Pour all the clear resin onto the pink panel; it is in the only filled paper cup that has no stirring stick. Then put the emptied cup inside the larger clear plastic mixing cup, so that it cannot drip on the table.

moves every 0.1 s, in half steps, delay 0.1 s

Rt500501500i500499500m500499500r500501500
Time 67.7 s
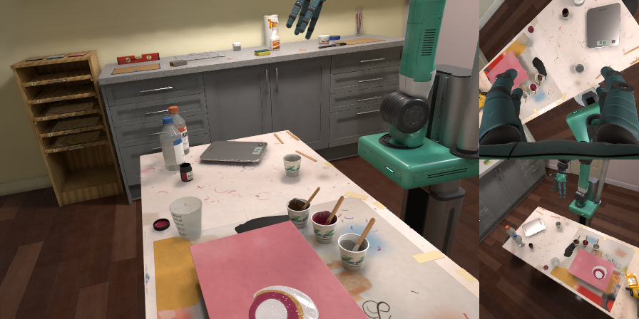C525 R542529519457590490527523594126t518426647i518574647m482574647r482426647e637503533

R499506502500496500500t500512500i500488500m500488500r500512500
R498514503501490498500
R497532508501480498500t500511499i500489499m500489499r500511499
R496554512501470496500t500507499i500490499m500490499r500510499
R495572516500460497500t500506500i500489500m500489500r500511500
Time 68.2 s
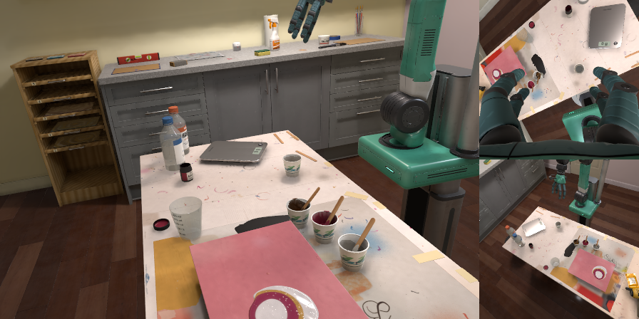C525 R541533520459590487518522596106t518439647i518561647m482561647r482439647e637503533

R493586520497454498500t500505500i500488500m500488500r500512500
R492594521494450501500t500506500i500489500m500489500r500511500
R492602524492450504500t500507500i500495500m500495500r500505500
R494606525491452509500t500508500i500496500m500496500r500504500
R494610525489454515500t500500501
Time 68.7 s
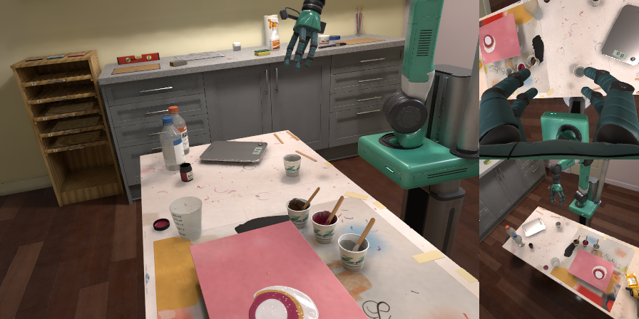C525 R540556524468589469480526594082t518449646i518547647m482547647r482453647e635503531

R495612524489456519500t500506501i500484499m500484499r500517499
R495612524489460522500t500503500i500499500m500499500r500501500
R495610521491466523500t500505499i500496500m500496500r500504500
R496612519494468525500i500507500m500507500r500492500
R494614518497470528500r500495500
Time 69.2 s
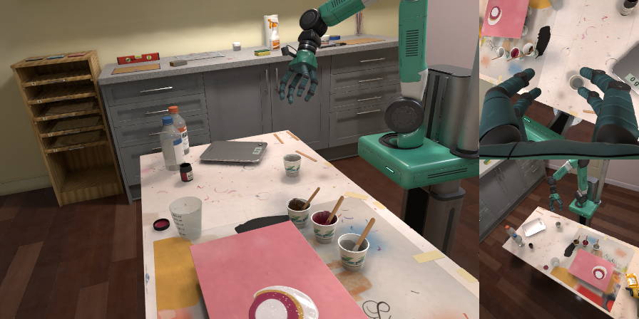C525 R538583529467580449446528579070t518455647i518540647m482540647r482460647e625503533

R494614515500472527500
R493610510504474528500
R492608504507472528500
R492596501511474525500
R491580499513476519500
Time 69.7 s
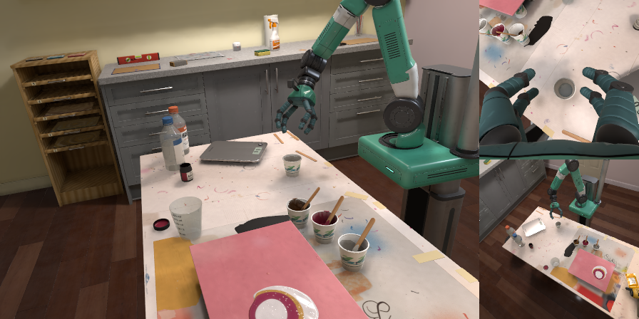C525 R537610532463573442424512564073t518455646i518544646m482544646r482455647e606506544

R494558495512480514500
R496538492507486510500
R498520496504492505500
hold
R500500500
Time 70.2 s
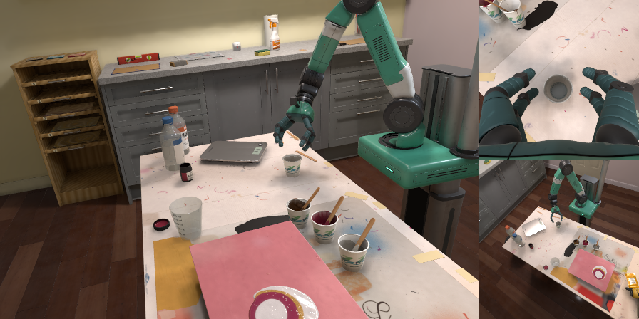C525 R536622531463573442416500554073t518455646i518545646m482545646r482455647e594511549

hold
hold
R498512493502500501500
R497528488
R496546485
R497552488
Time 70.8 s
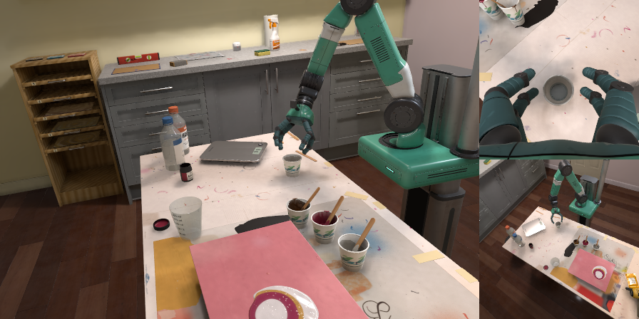C525 R535625529463573443416499554073t518455646i518545646m482545646r482455647e592512550

R499542492
R500526497
R500512500
hold
hold
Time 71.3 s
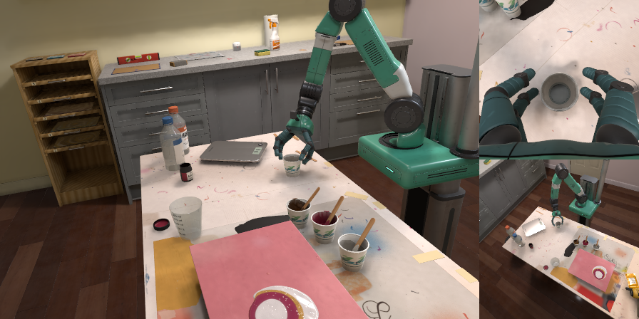C525 R535633528463573443416499554073t518455646i518545646m482545646r482455647e583516552

hold
Rm500492500r500509500
Rm500488501r500513501
hold
Rm500490501r500511501
Rm500490501r500511500
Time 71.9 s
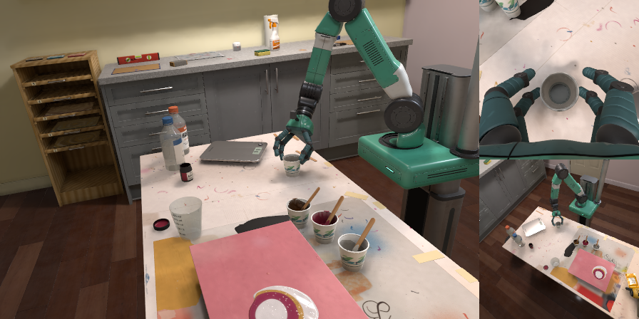C525 R535632528463573443416499554073t518455646i518545646m482537648r482465648e583516552

Rm500489501r500512500
Rm500488500
hold
Rr500511499
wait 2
R501494498
R501484498
R501466498
R500446497
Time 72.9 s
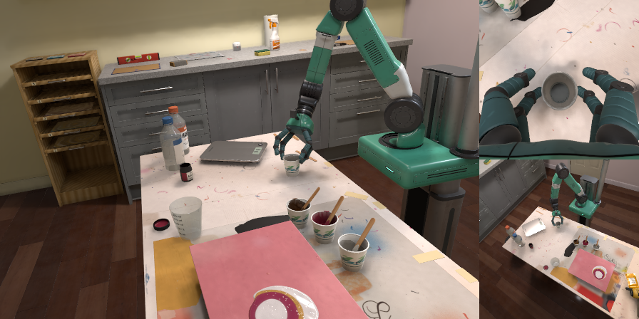C525 R535631528463573443416500554073t518455646i518545646m482535649r482466649e586514551

R497424490
R495410479
R493414452498498499500
R486426428497496500500
R481446404497494500500
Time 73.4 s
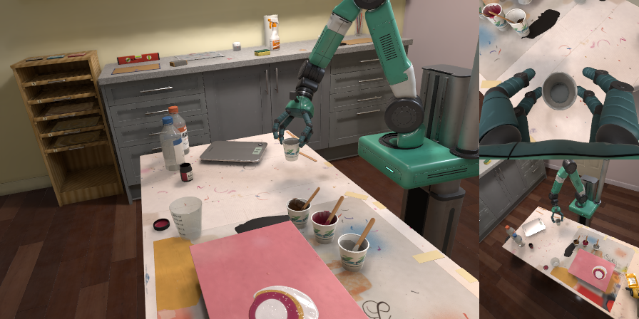C525 R534613524463573443416500554073t518455646i518545646m482534649r482466649e600508543

R476464393500492500500
R477478386500490500500
R475486385499488502500
R477492386497486500500
R475496388497486500500
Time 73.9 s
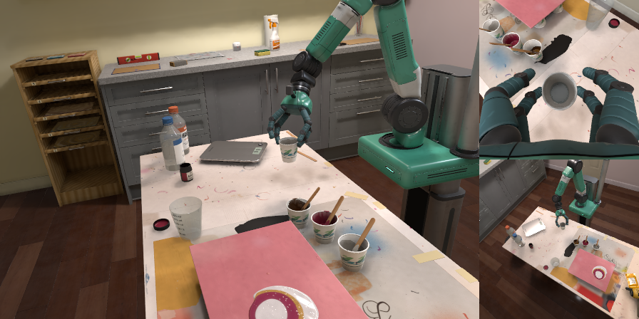C525 R529605498467573440412500548073t518455646i518545646m482534649r482466649e604506533

R475500388500484500500
R475500385500484500500
R477500386499482502500
R477502386497482500500
R477502386498482499500
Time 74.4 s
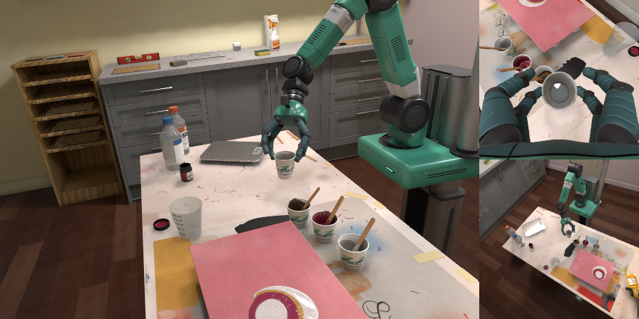C525 R523604470476573436406500535073t518455646i518545646m482534649r482466649e594510524

R475504385498484499500
R475504385498488496500
R475504388497494490500
R474504387496500482500
R472506386495504479500
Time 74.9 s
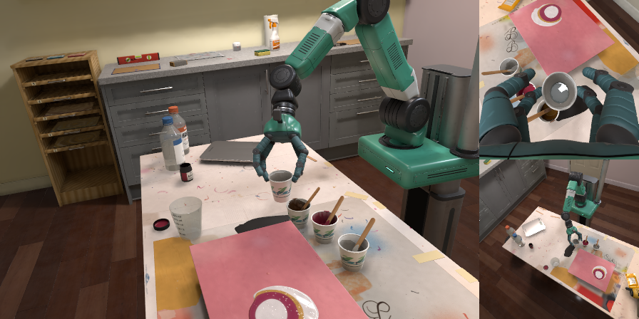C525 R517605441486573433403504524073t518455646i518545646m482534649r482466649e583517510

R470506389495510476500
R471506387494514474500
R471506387497520470500
R471508387498522469500
R471508387498524469500
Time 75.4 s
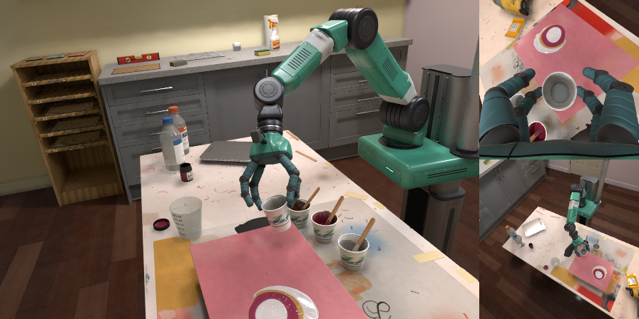C525 R510607413496573432409525532073t518455646i518545646m482534649r482466649e571531494

R473508391497524470500
R475508402499524474500
R479506417498522479500
R483504438498516486500
R489500460499510492500
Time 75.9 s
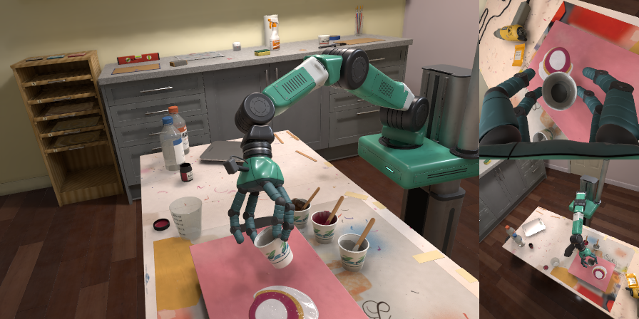C525 R504609388501574432425545548073t518455646i518545646m482534649r482466649e562553478

R495498479
R498498493498502499500
hold
hold
hold
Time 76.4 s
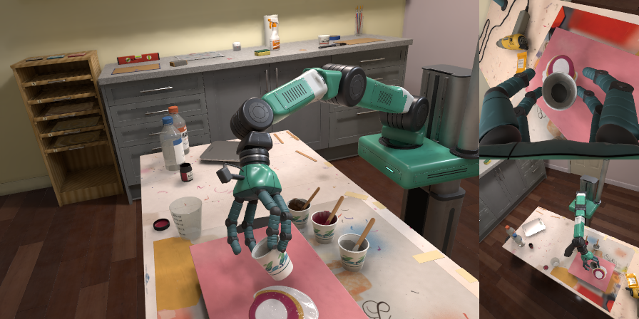C525 R503609383500573432429548551073t518455646i518545646m482534649r482466649e560560474

R496502502499508494500
R495504504499516487500
R495508504500526476500
R495508504499534467500
R495512504499542460500
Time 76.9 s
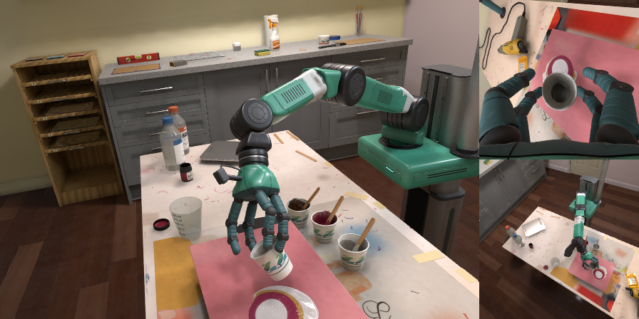C525 R502610383500573431439554558073t518455646i518545646m482534649r482466649e560560475

R496512505499544457500
R499514504501544458500
R499516504499544460500
R499516504499542460500
R501516506499542460500
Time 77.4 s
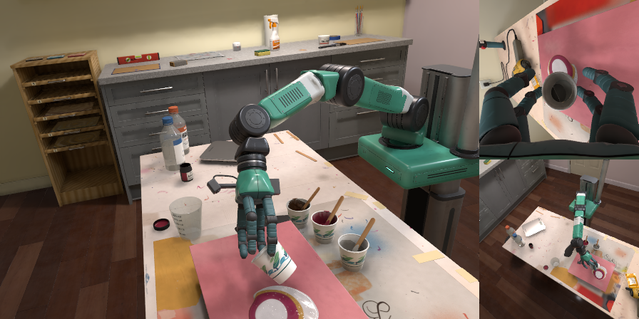C525 R501614384500572431490569572073t518455646i518545646m482534649r482466649e559560476

R501514506498540462500
R502512504497538463500
R501508506496536465500
R500504503498534466500
R502502504496532468500
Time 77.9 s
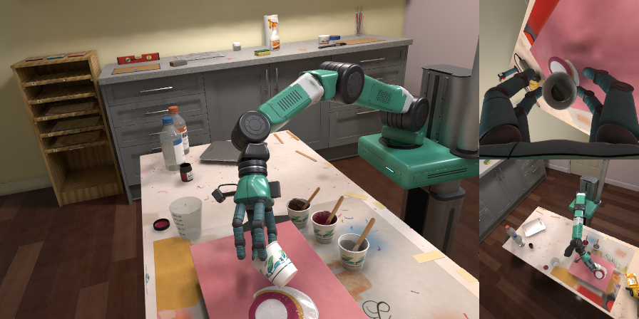C525 R501617386500571430535566567073t518455646i518545646m482534649r482466649e559559477

R503500502495530469500
R502502504492528470500
R502502504493526472500
R502504504493524472500
R503502502492522474500
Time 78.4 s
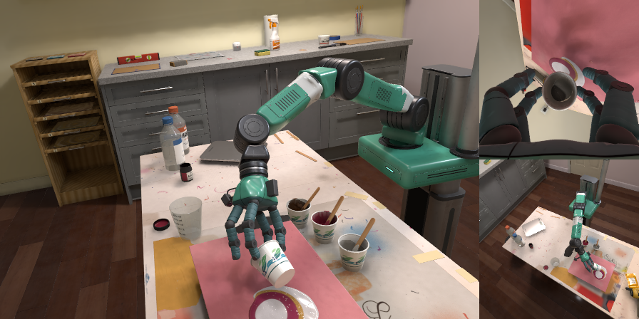C525 R502617386500568427563557553073t518455646i518545646m482534649r482466649e560557478

R502502501493522475500
R502504501492520477500
R504504501492518477500
R503506502490518476500
R504504501490518476500
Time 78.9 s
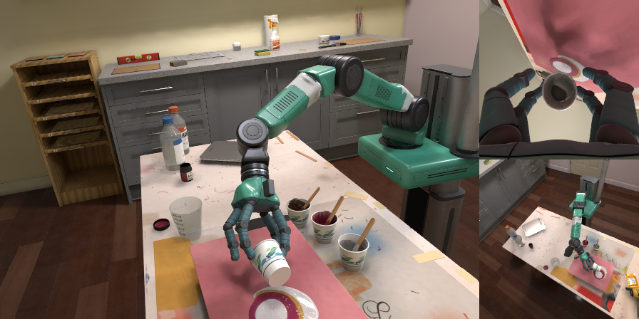C525 R503617386500563422582544536073t518455646i518545646m482534649r482466649e560555479

R503504500489518477500
R503504500487516478500
R502504501487514478500
R502502501485514479500
R503500500483512480500
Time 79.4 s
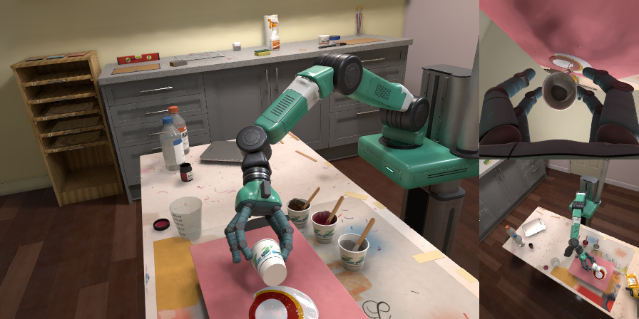C525 R503618386500555416594530519073t518455646i518545646m482534649r482466649e559554480

R503494500480510480500
R503490500479508482500
R503486500476506485500
R501482498475506490500
R501480498474502491500
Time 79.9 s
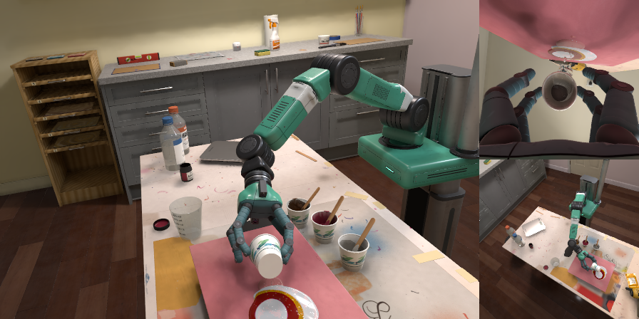C525 R504616386500540408598516507073t518455646i518545646m482534649r482466649e558555482

R501478498474500496500
R498478499474500498500
R498480499477502501500
R498484499483500500500
R501486498486500499500
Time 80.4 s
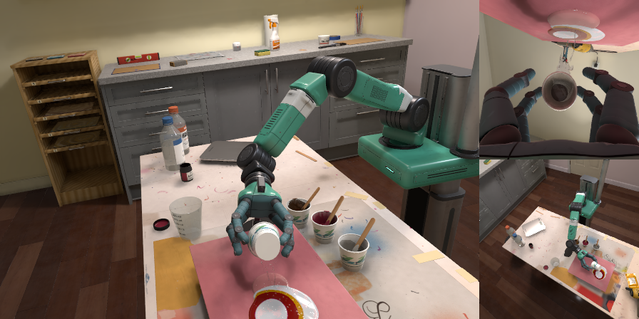C525 R504610385500520402599514503073t518455646i518545646m482534649r482466649e556557483

R500490500487500501500
R501494498490500500500
R501496498
R501496498496500499500
R500496500496500499500
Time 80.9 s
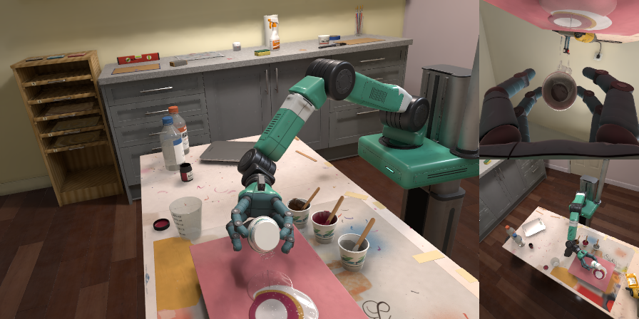C525 R504608385500511401599514501073t518455646i518545646m482534649r482466649e555558482

R500496500496500499500
R500498500497500500500
R500498500497500500500
R500498500
hold
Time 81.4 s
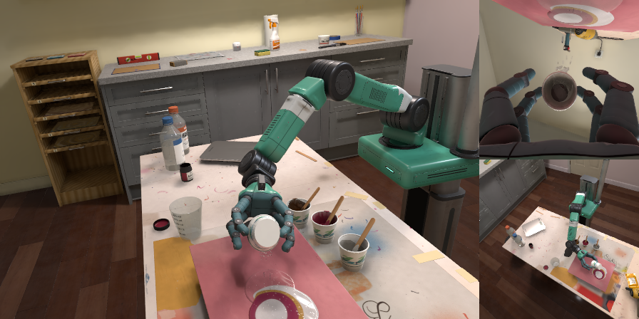C525 R504607385500507400599514501073t518455646i518545646m482534649r482466649e555559482

hold
hold
hold
R501498498497500500500
R501496498
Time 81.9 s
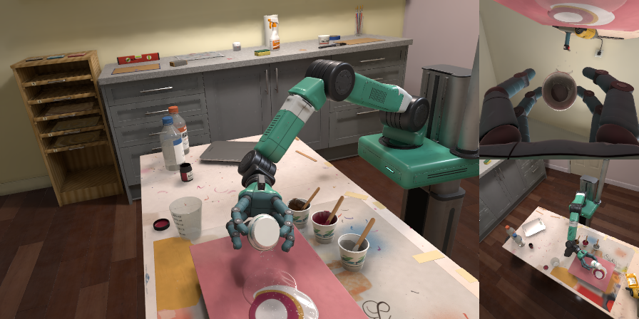C525 R504607385500507400599514501073t518455646i518545646m482534649r482466649e555559482

R501496498497500500500
R501496498497500500500
R500498500496500499500
R500498500
R500498500497500500500
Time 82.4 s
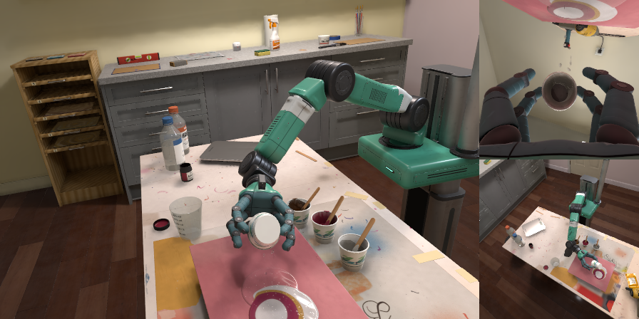C525 R504606385500504400599514500073t518455646i518545646m482534649r482466649e555559482

R500496500497500500500
R500498500496500499500
R498498499496500499500
R500496500
R500496500497500500500
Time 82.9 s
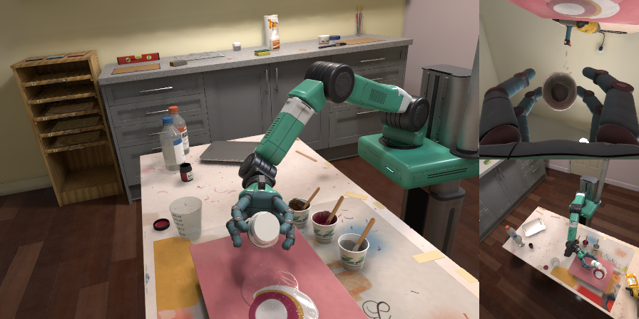C525 R504605385500501400599514500073t518455646i518545646m482534649r482466649e555560482

R500496500497500500500
R500498500496500499500
R500498500496500499500
R500498500496500499500
R501498498496500502500
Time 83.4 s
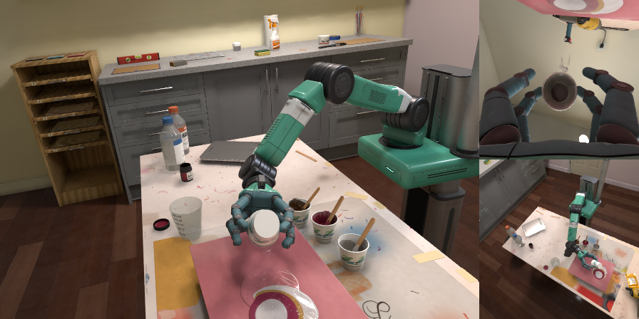C525 R504604385500498400599514500073t518455646i518545646m482534649r482466649e555560482

hold
R501498498497500500500
R500498500496500499500
hold
R500498500496500499500
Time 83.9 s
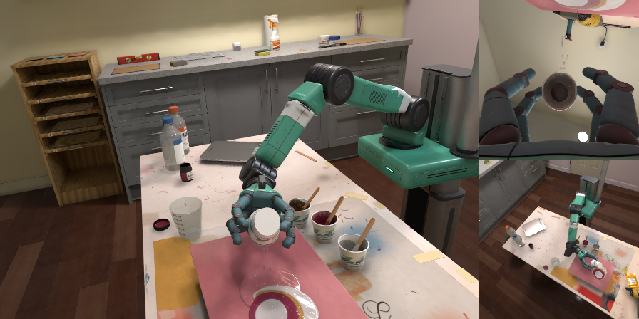C525 R504604384500496400599514499073t518455646i518545646m482534649r482466649e554561481

R500496500
R500496500497500500500
R498498499497500500500
R498498499496500499500
R500498500496500499500
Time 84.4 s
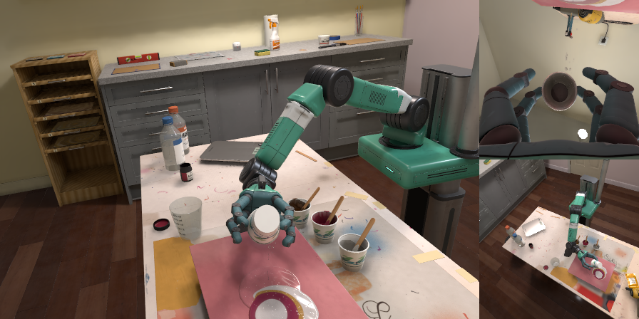C525 R504603384500493400599514499073t518455646i518545646m482534649r482466649e554562481

hold
R500498500497500500500
R500498500497500500500
R500498500496500499500
R500498500496500499500
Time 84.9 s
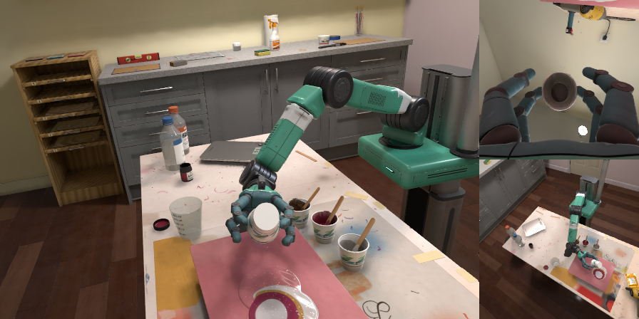C525 R504602384500490401599514498073t518455646i518545646m482534649r482466649e554563481

hold
R500498497497500500500
R501498498497500500500
R500498500496500499500
R500498500496500499500
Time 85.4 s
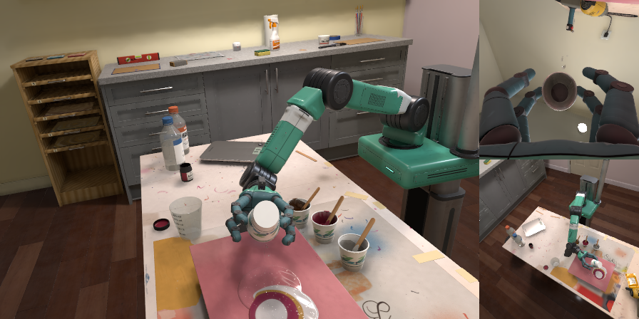C525 R504602384500487401599514498073t518455646i518545646m482534649r482466649e554564480

hold
R500498500497500500500
R500498500496500502500
R500498500
R500498500496500499500
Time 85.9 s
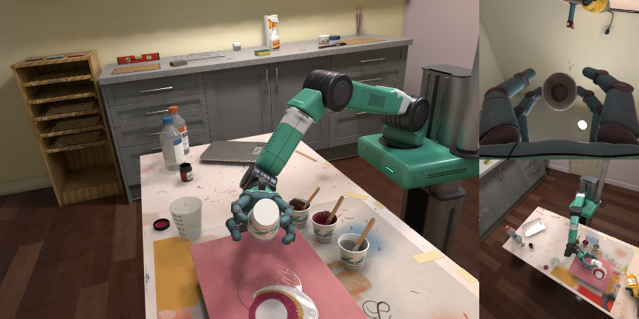C525 R504601384500484401599514498073t518455646i518545646m482534649r482466649e553565480

R500496500496500499500
hold
R501498498497500500500
R500498500497500500500
R500498500496500499500
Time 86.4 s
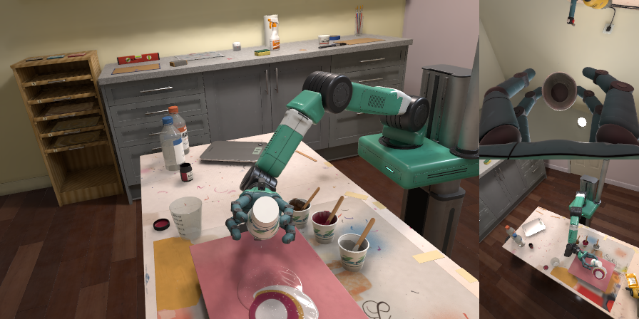C525 R504601384500481402599514497073t518455646i518545646m482534649r482466649e553566480

hold
R500498500497500500500
hold
hold
hold
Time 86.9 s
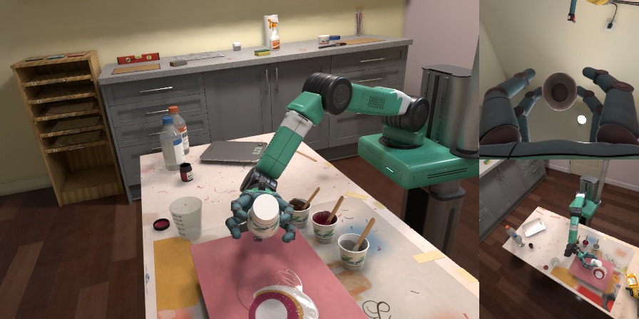C525 R504600384500479402599514497073t518455646i518545646m482534649r482466649e553567479

hold
hold
R498500499498498499500
hold
R498500499496500499500
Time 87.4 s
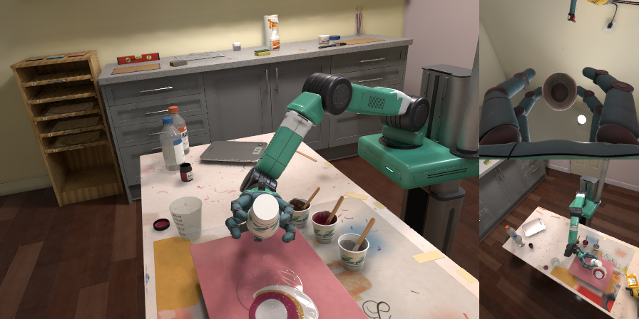C525 R504600384500478402599514497073t518455646i518545646m482534649r482466649e553567479

R500498500
R501498498497500500500
hold
R502500501
R502502501503500500500
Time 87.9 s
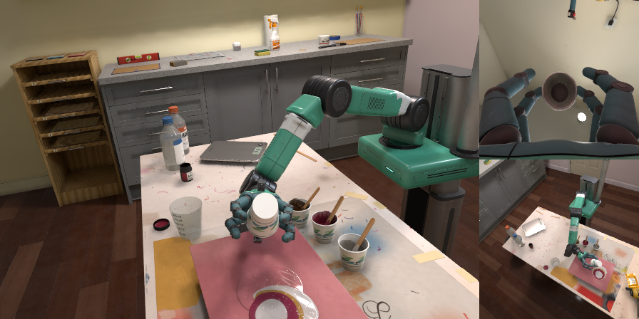C525 R504600384500476403599513497073t518455646i518545646m482534649r482466649e553568479

hold
R500502500504500501500
R500502500504500501500
R499502502
R499502502503500500500
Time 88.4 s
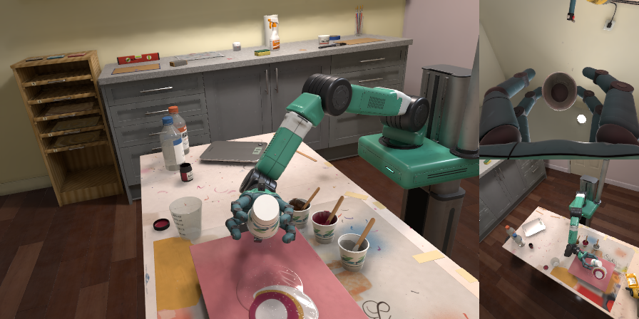C525 R504600384500479402599514498073t518455646i518545646m482534649r482466649e553567479

R500504500503500500500
R500502500504500501500
R500502500504500501500
R500502500
R500504500503500500500
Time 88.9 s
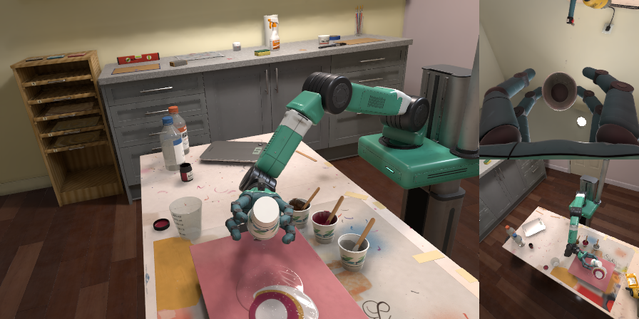C525 R504601384500482402599514498073t518455646i518545646m482534649r482466649e553566480

R500502500504500498500
hold
R500500500503500500500
R500502500504500501500
hold
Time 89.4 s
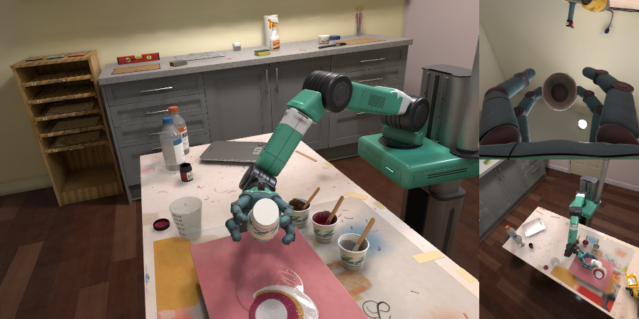C525 R504601384500484401599513498073t518455646i518545646m482534649r482466649e553565480

R499502502504500501500
hold
R500502500503500500500
R502502501503500500500
R502502501504500501500
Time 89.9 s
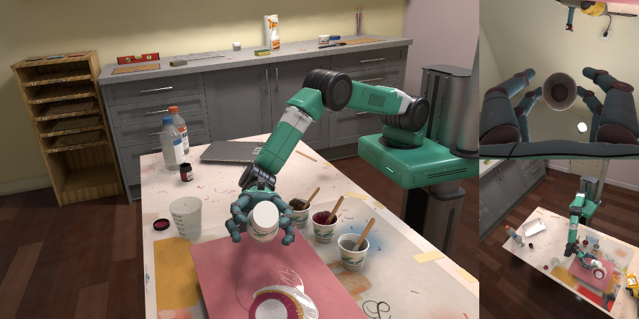C525 R504602384500487401599514499073t518455646i518545646m482534649r482466649e553564480

hold
R500502500503500500500
R500504500503500500500
R500502500504500501500
R500502500
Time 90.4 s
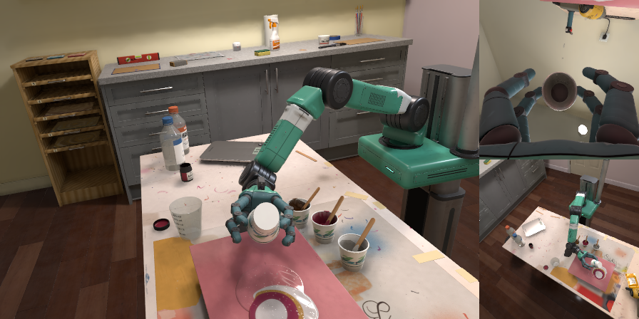C525 R504603384500490401599514499073t518455646i518545646m482534649r482466649e554563481

R500502500503500500500
R500502500503500500500
R500502500503500500500
R500502500504500501500
hold
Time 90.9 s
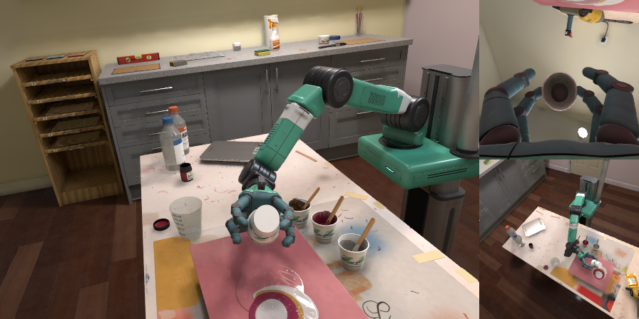C525 R504603384500493400599514499073t518455646i518545646m482534649r482466649e554563481

R500502500503500500500
R500502500503500500500
R500502500504500501500
R500502500504500501500
R500502503
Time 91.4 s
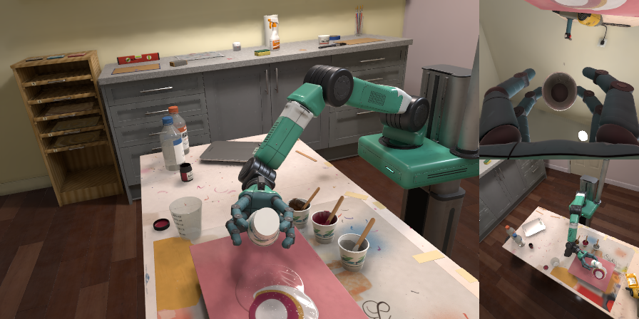C525 R504604384500496400599514500073t518455646i518545646m482534649r482466649e554562481

R499502502503500500500
R500502500503500500500
R500502500504500501500
hold
R500502500503500500500
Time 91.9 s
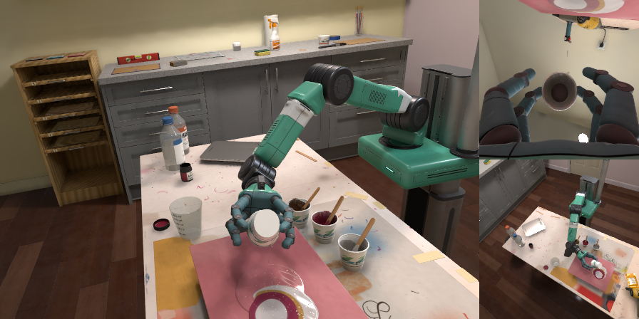C525 R504605385500498400599514500073t518455646i518545646m482534649r482466649e554561482

R500502500
hold
hold
hold
hold
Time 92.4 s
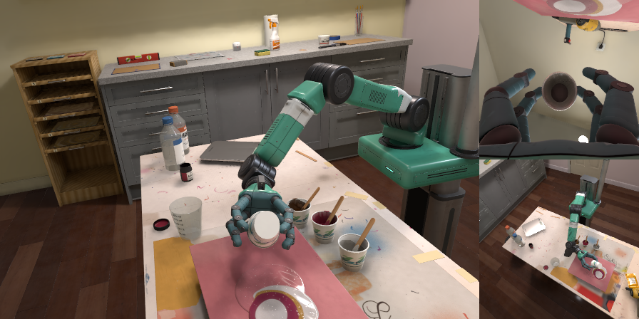C525 R504605385500500400599514500073t518455646i518545646m482534649r482466649e554561482

hold
hold
hold
hold
R499498502506500505500
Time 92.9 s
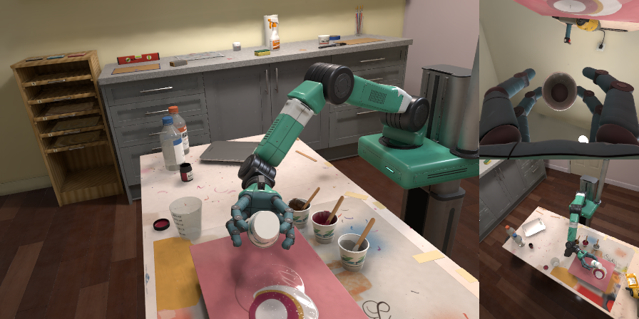C525 R504605385500500400599514500073t518455646i518545646m482534649r482466649e554561482

R499496502513500512500
R498494503524498525500
R498492503532496538500
R495492504538492550500
R493490502539488556500
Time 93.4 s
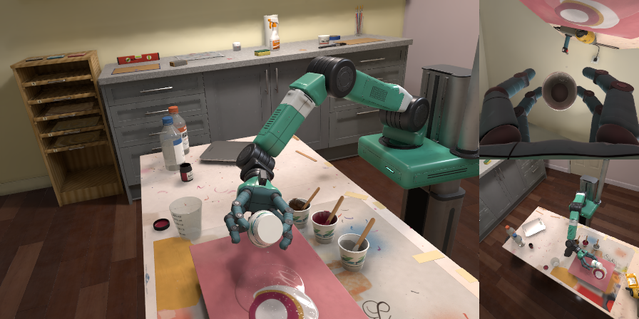C525 R504605385501514401596528505073t518455646i518545646m482534649r482466649e556556483

R494490501536484559500
R494488501535484558500
R497488500535484558500
R497488500534486559500
R498488499535488560500
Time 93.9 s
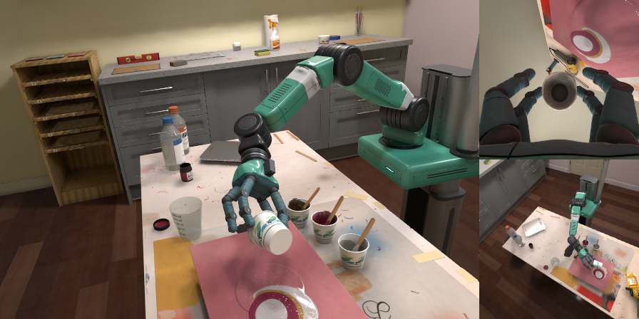C525 R502603386497546411566567533073t518455646i518545646m482534649r482466649e562547483

R500488497536490559500
R502488497540490557500
R501490498542490555500
R497490508544490555500
R490492525545490553500
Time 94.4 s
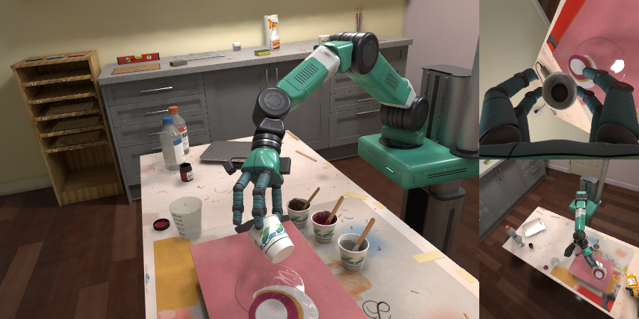C525 R502601386479565427530576558073t518455646i518545646m482534649r482466649e570542480

R470492558542488551500
R455494589540486547500
R444496610537486542500
R443500615533486536500
R442502614531486532500
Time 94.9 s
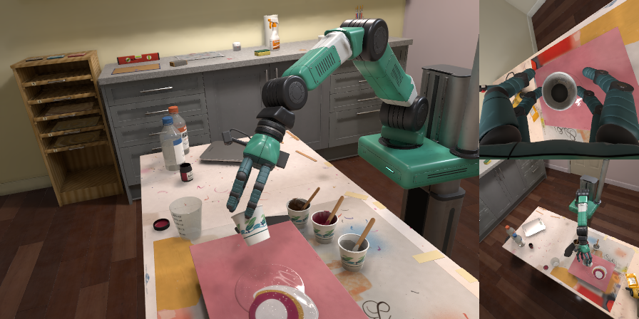C525 R493599402457573447493556583073t518455646i518545646m482534649r482466649e575534484

R441502615532484531500
R441502615534482528500
R442504616537480527500
R442504614540476527500
R444506610541474525500
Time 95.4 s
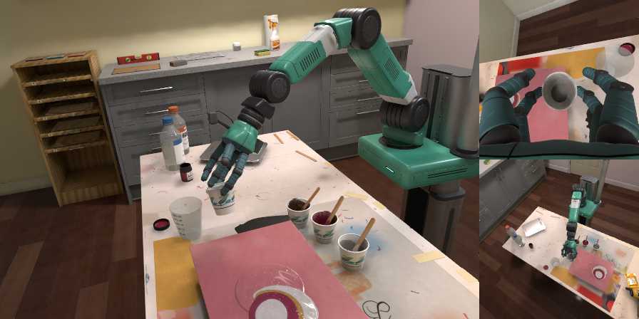C525 R479599431445573460469526591073t518455646i518545646m482534649r482466649e573529495

R451508598531482518500
R458510581519492511500
R470510558508500506500
R480510537503504502500
R490506517
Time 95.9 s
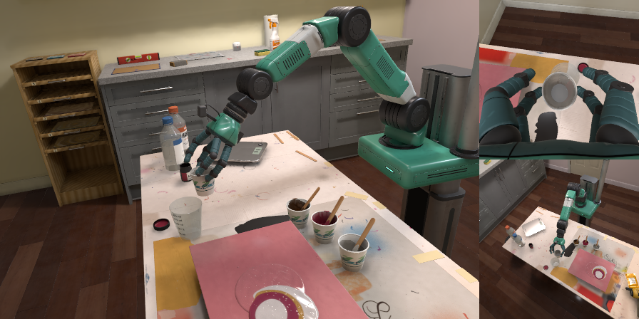C525 R467601453439573469456500590073t518455646i518545646m482534649r482466649e569528503

hold
hold
hold
hold
R500500500
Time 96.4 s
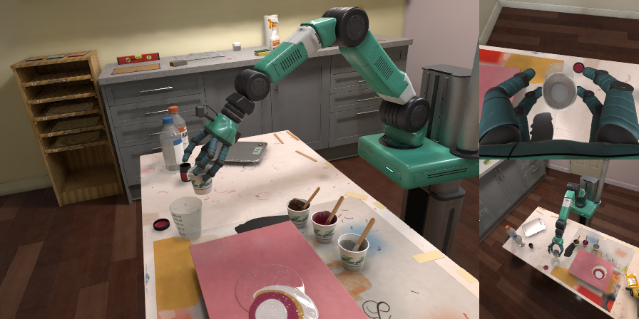C525 R466602455438573471457500590073t518455646i518545646m482534649r482466649e568529504

hold
hold
hold
hold
R491500496
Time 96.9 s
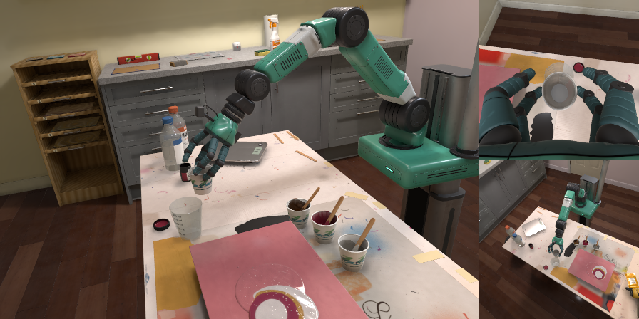C525 R466602455438573471457500590073t518455646i518545646m482534649r482466649e568529504

R478502489
R458506479
R446512473
R449530475
R463548480
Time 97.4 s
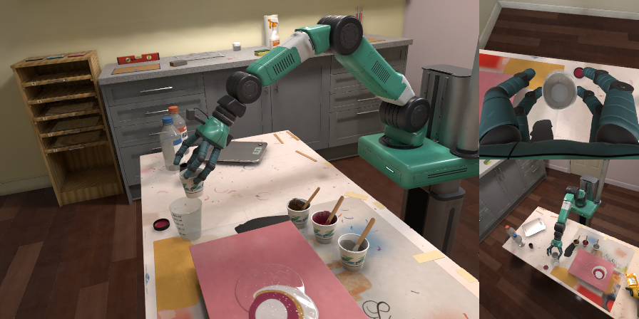C525 R459603452438573471457500590073t518455646i518545646m482534649r482466649e563535501

R478556489500500500500
R489554495
R497548498
R500540500
R500526500
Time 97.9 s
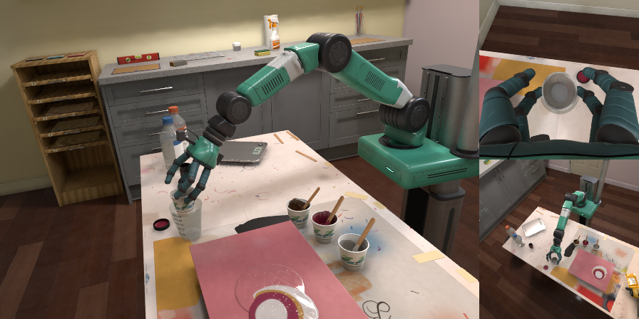C525 R453615449439573471457500590073t518455646i518545646m482534649r482466649e556544498

R502516501
R502508501
hold
hold
hold
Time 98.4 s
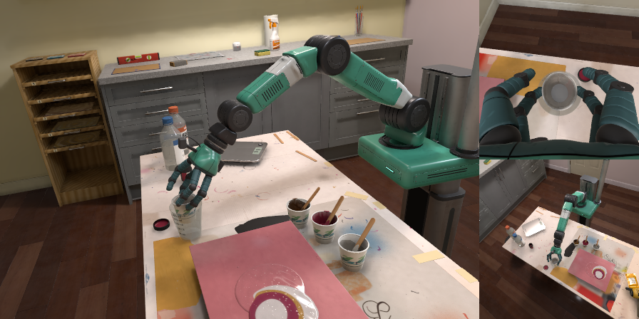C525 R454619449439573471457500590073t518455646i518545646m482534649r482466649e556545498

Rm500495500r500505500
Rm500499500r500501500
Rt500498500i500502500m500502500r500498500
Rt500495500i500505500m500504499r500496499
Rt500489500i500511500m500515498r500485498
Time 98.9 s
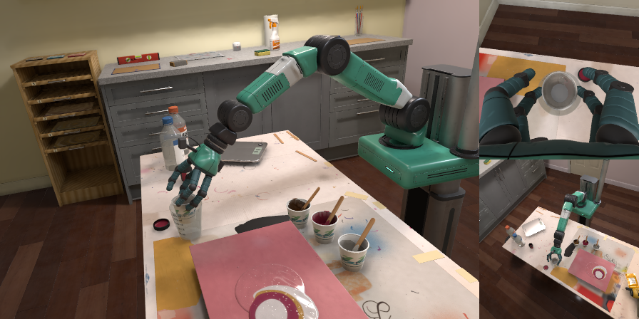C525 R454619449439573471457500590075t518454646i518545646m482536649r482465649e556545498

Rt500482500i500519500m500529496r500471496
Rt500488500i500513500m500523498r500477498
Rt500496500i500505500m500513498r500487498
Rm500502500
Rm500499500
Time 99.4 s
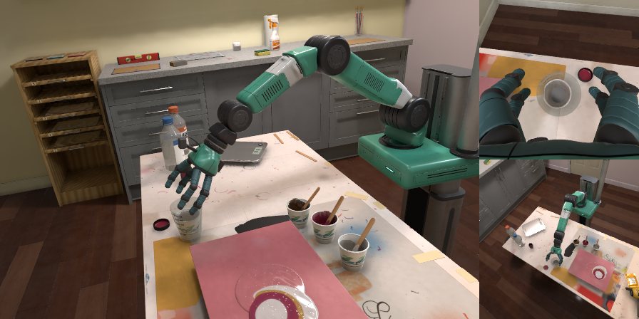C525 R454619449439573471457500590107t518439646i518561647m482561647r482440647e556545498

hold
Rm500499500
hold
hold
R500496500
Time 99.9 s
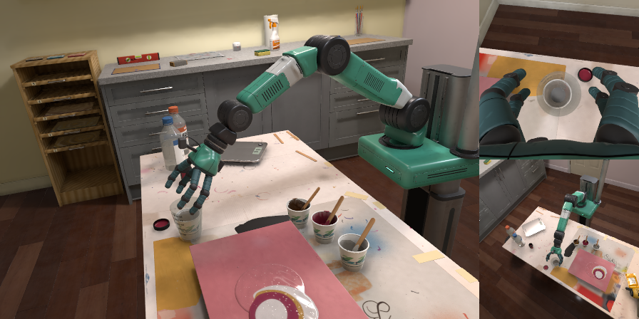C525 R454619449439573471457500590104t518440647i518560647m482560647r482440646e556545498

R500490500
R502476501
R508460503
R519444509
R529436514
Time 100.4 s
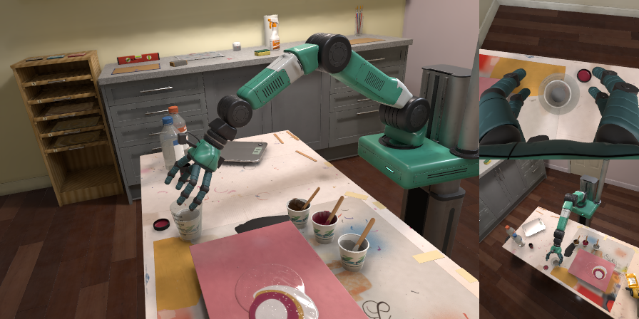C525 R454614450439573471457500590104t518440647i518560647m482560647r482440646e558541499

R537434517
R542440521
R539452518
R529466514
R517482507
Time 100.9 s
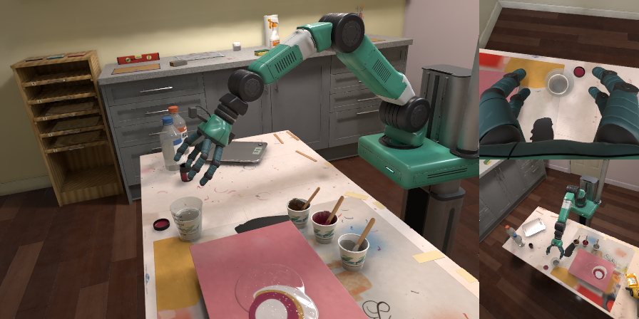C525 R463600454438573471457500590104t518440647i518560647m482560647r482440646e566531503

hold
hold
hold
hold
hold
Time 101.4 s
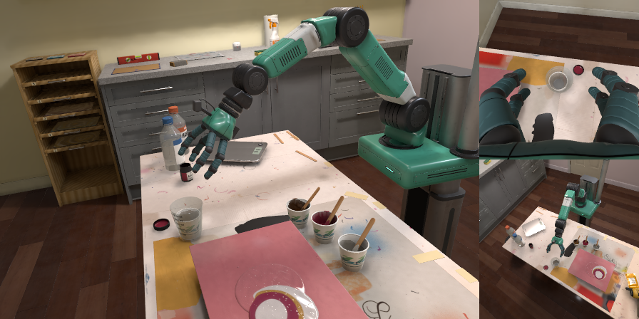C525 R465598455439573471457500590104t518440647i518560647m482560647r482440646e569529504

hold
hold
hold
hold
hold
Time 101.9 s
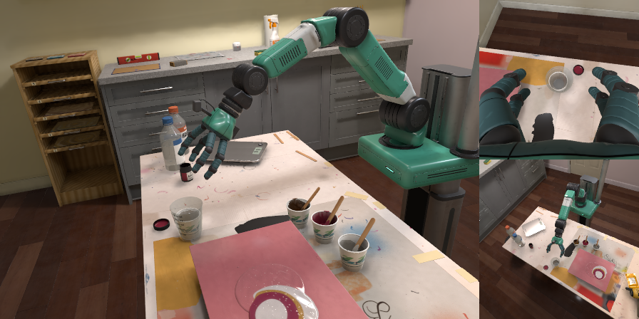C525 R465598455439573471457500590104t518440647i518560647m482560647r482440646e568529504

hold
hold
hold
hold
hold
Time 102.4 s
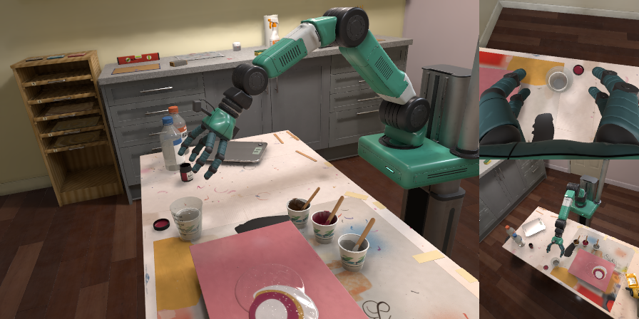C525 R465598455439573471457500590104t518440647i518560647m482560647r482440646e568529504

hold
hold
hold
hold
hold
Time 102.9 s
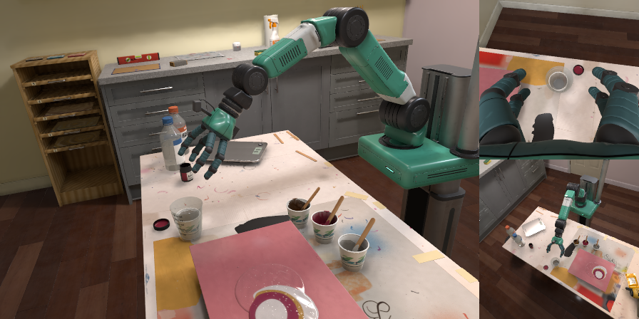C525 R465598455439573471457500590104t518440647i518560647m482560647r482440646e568529504

done
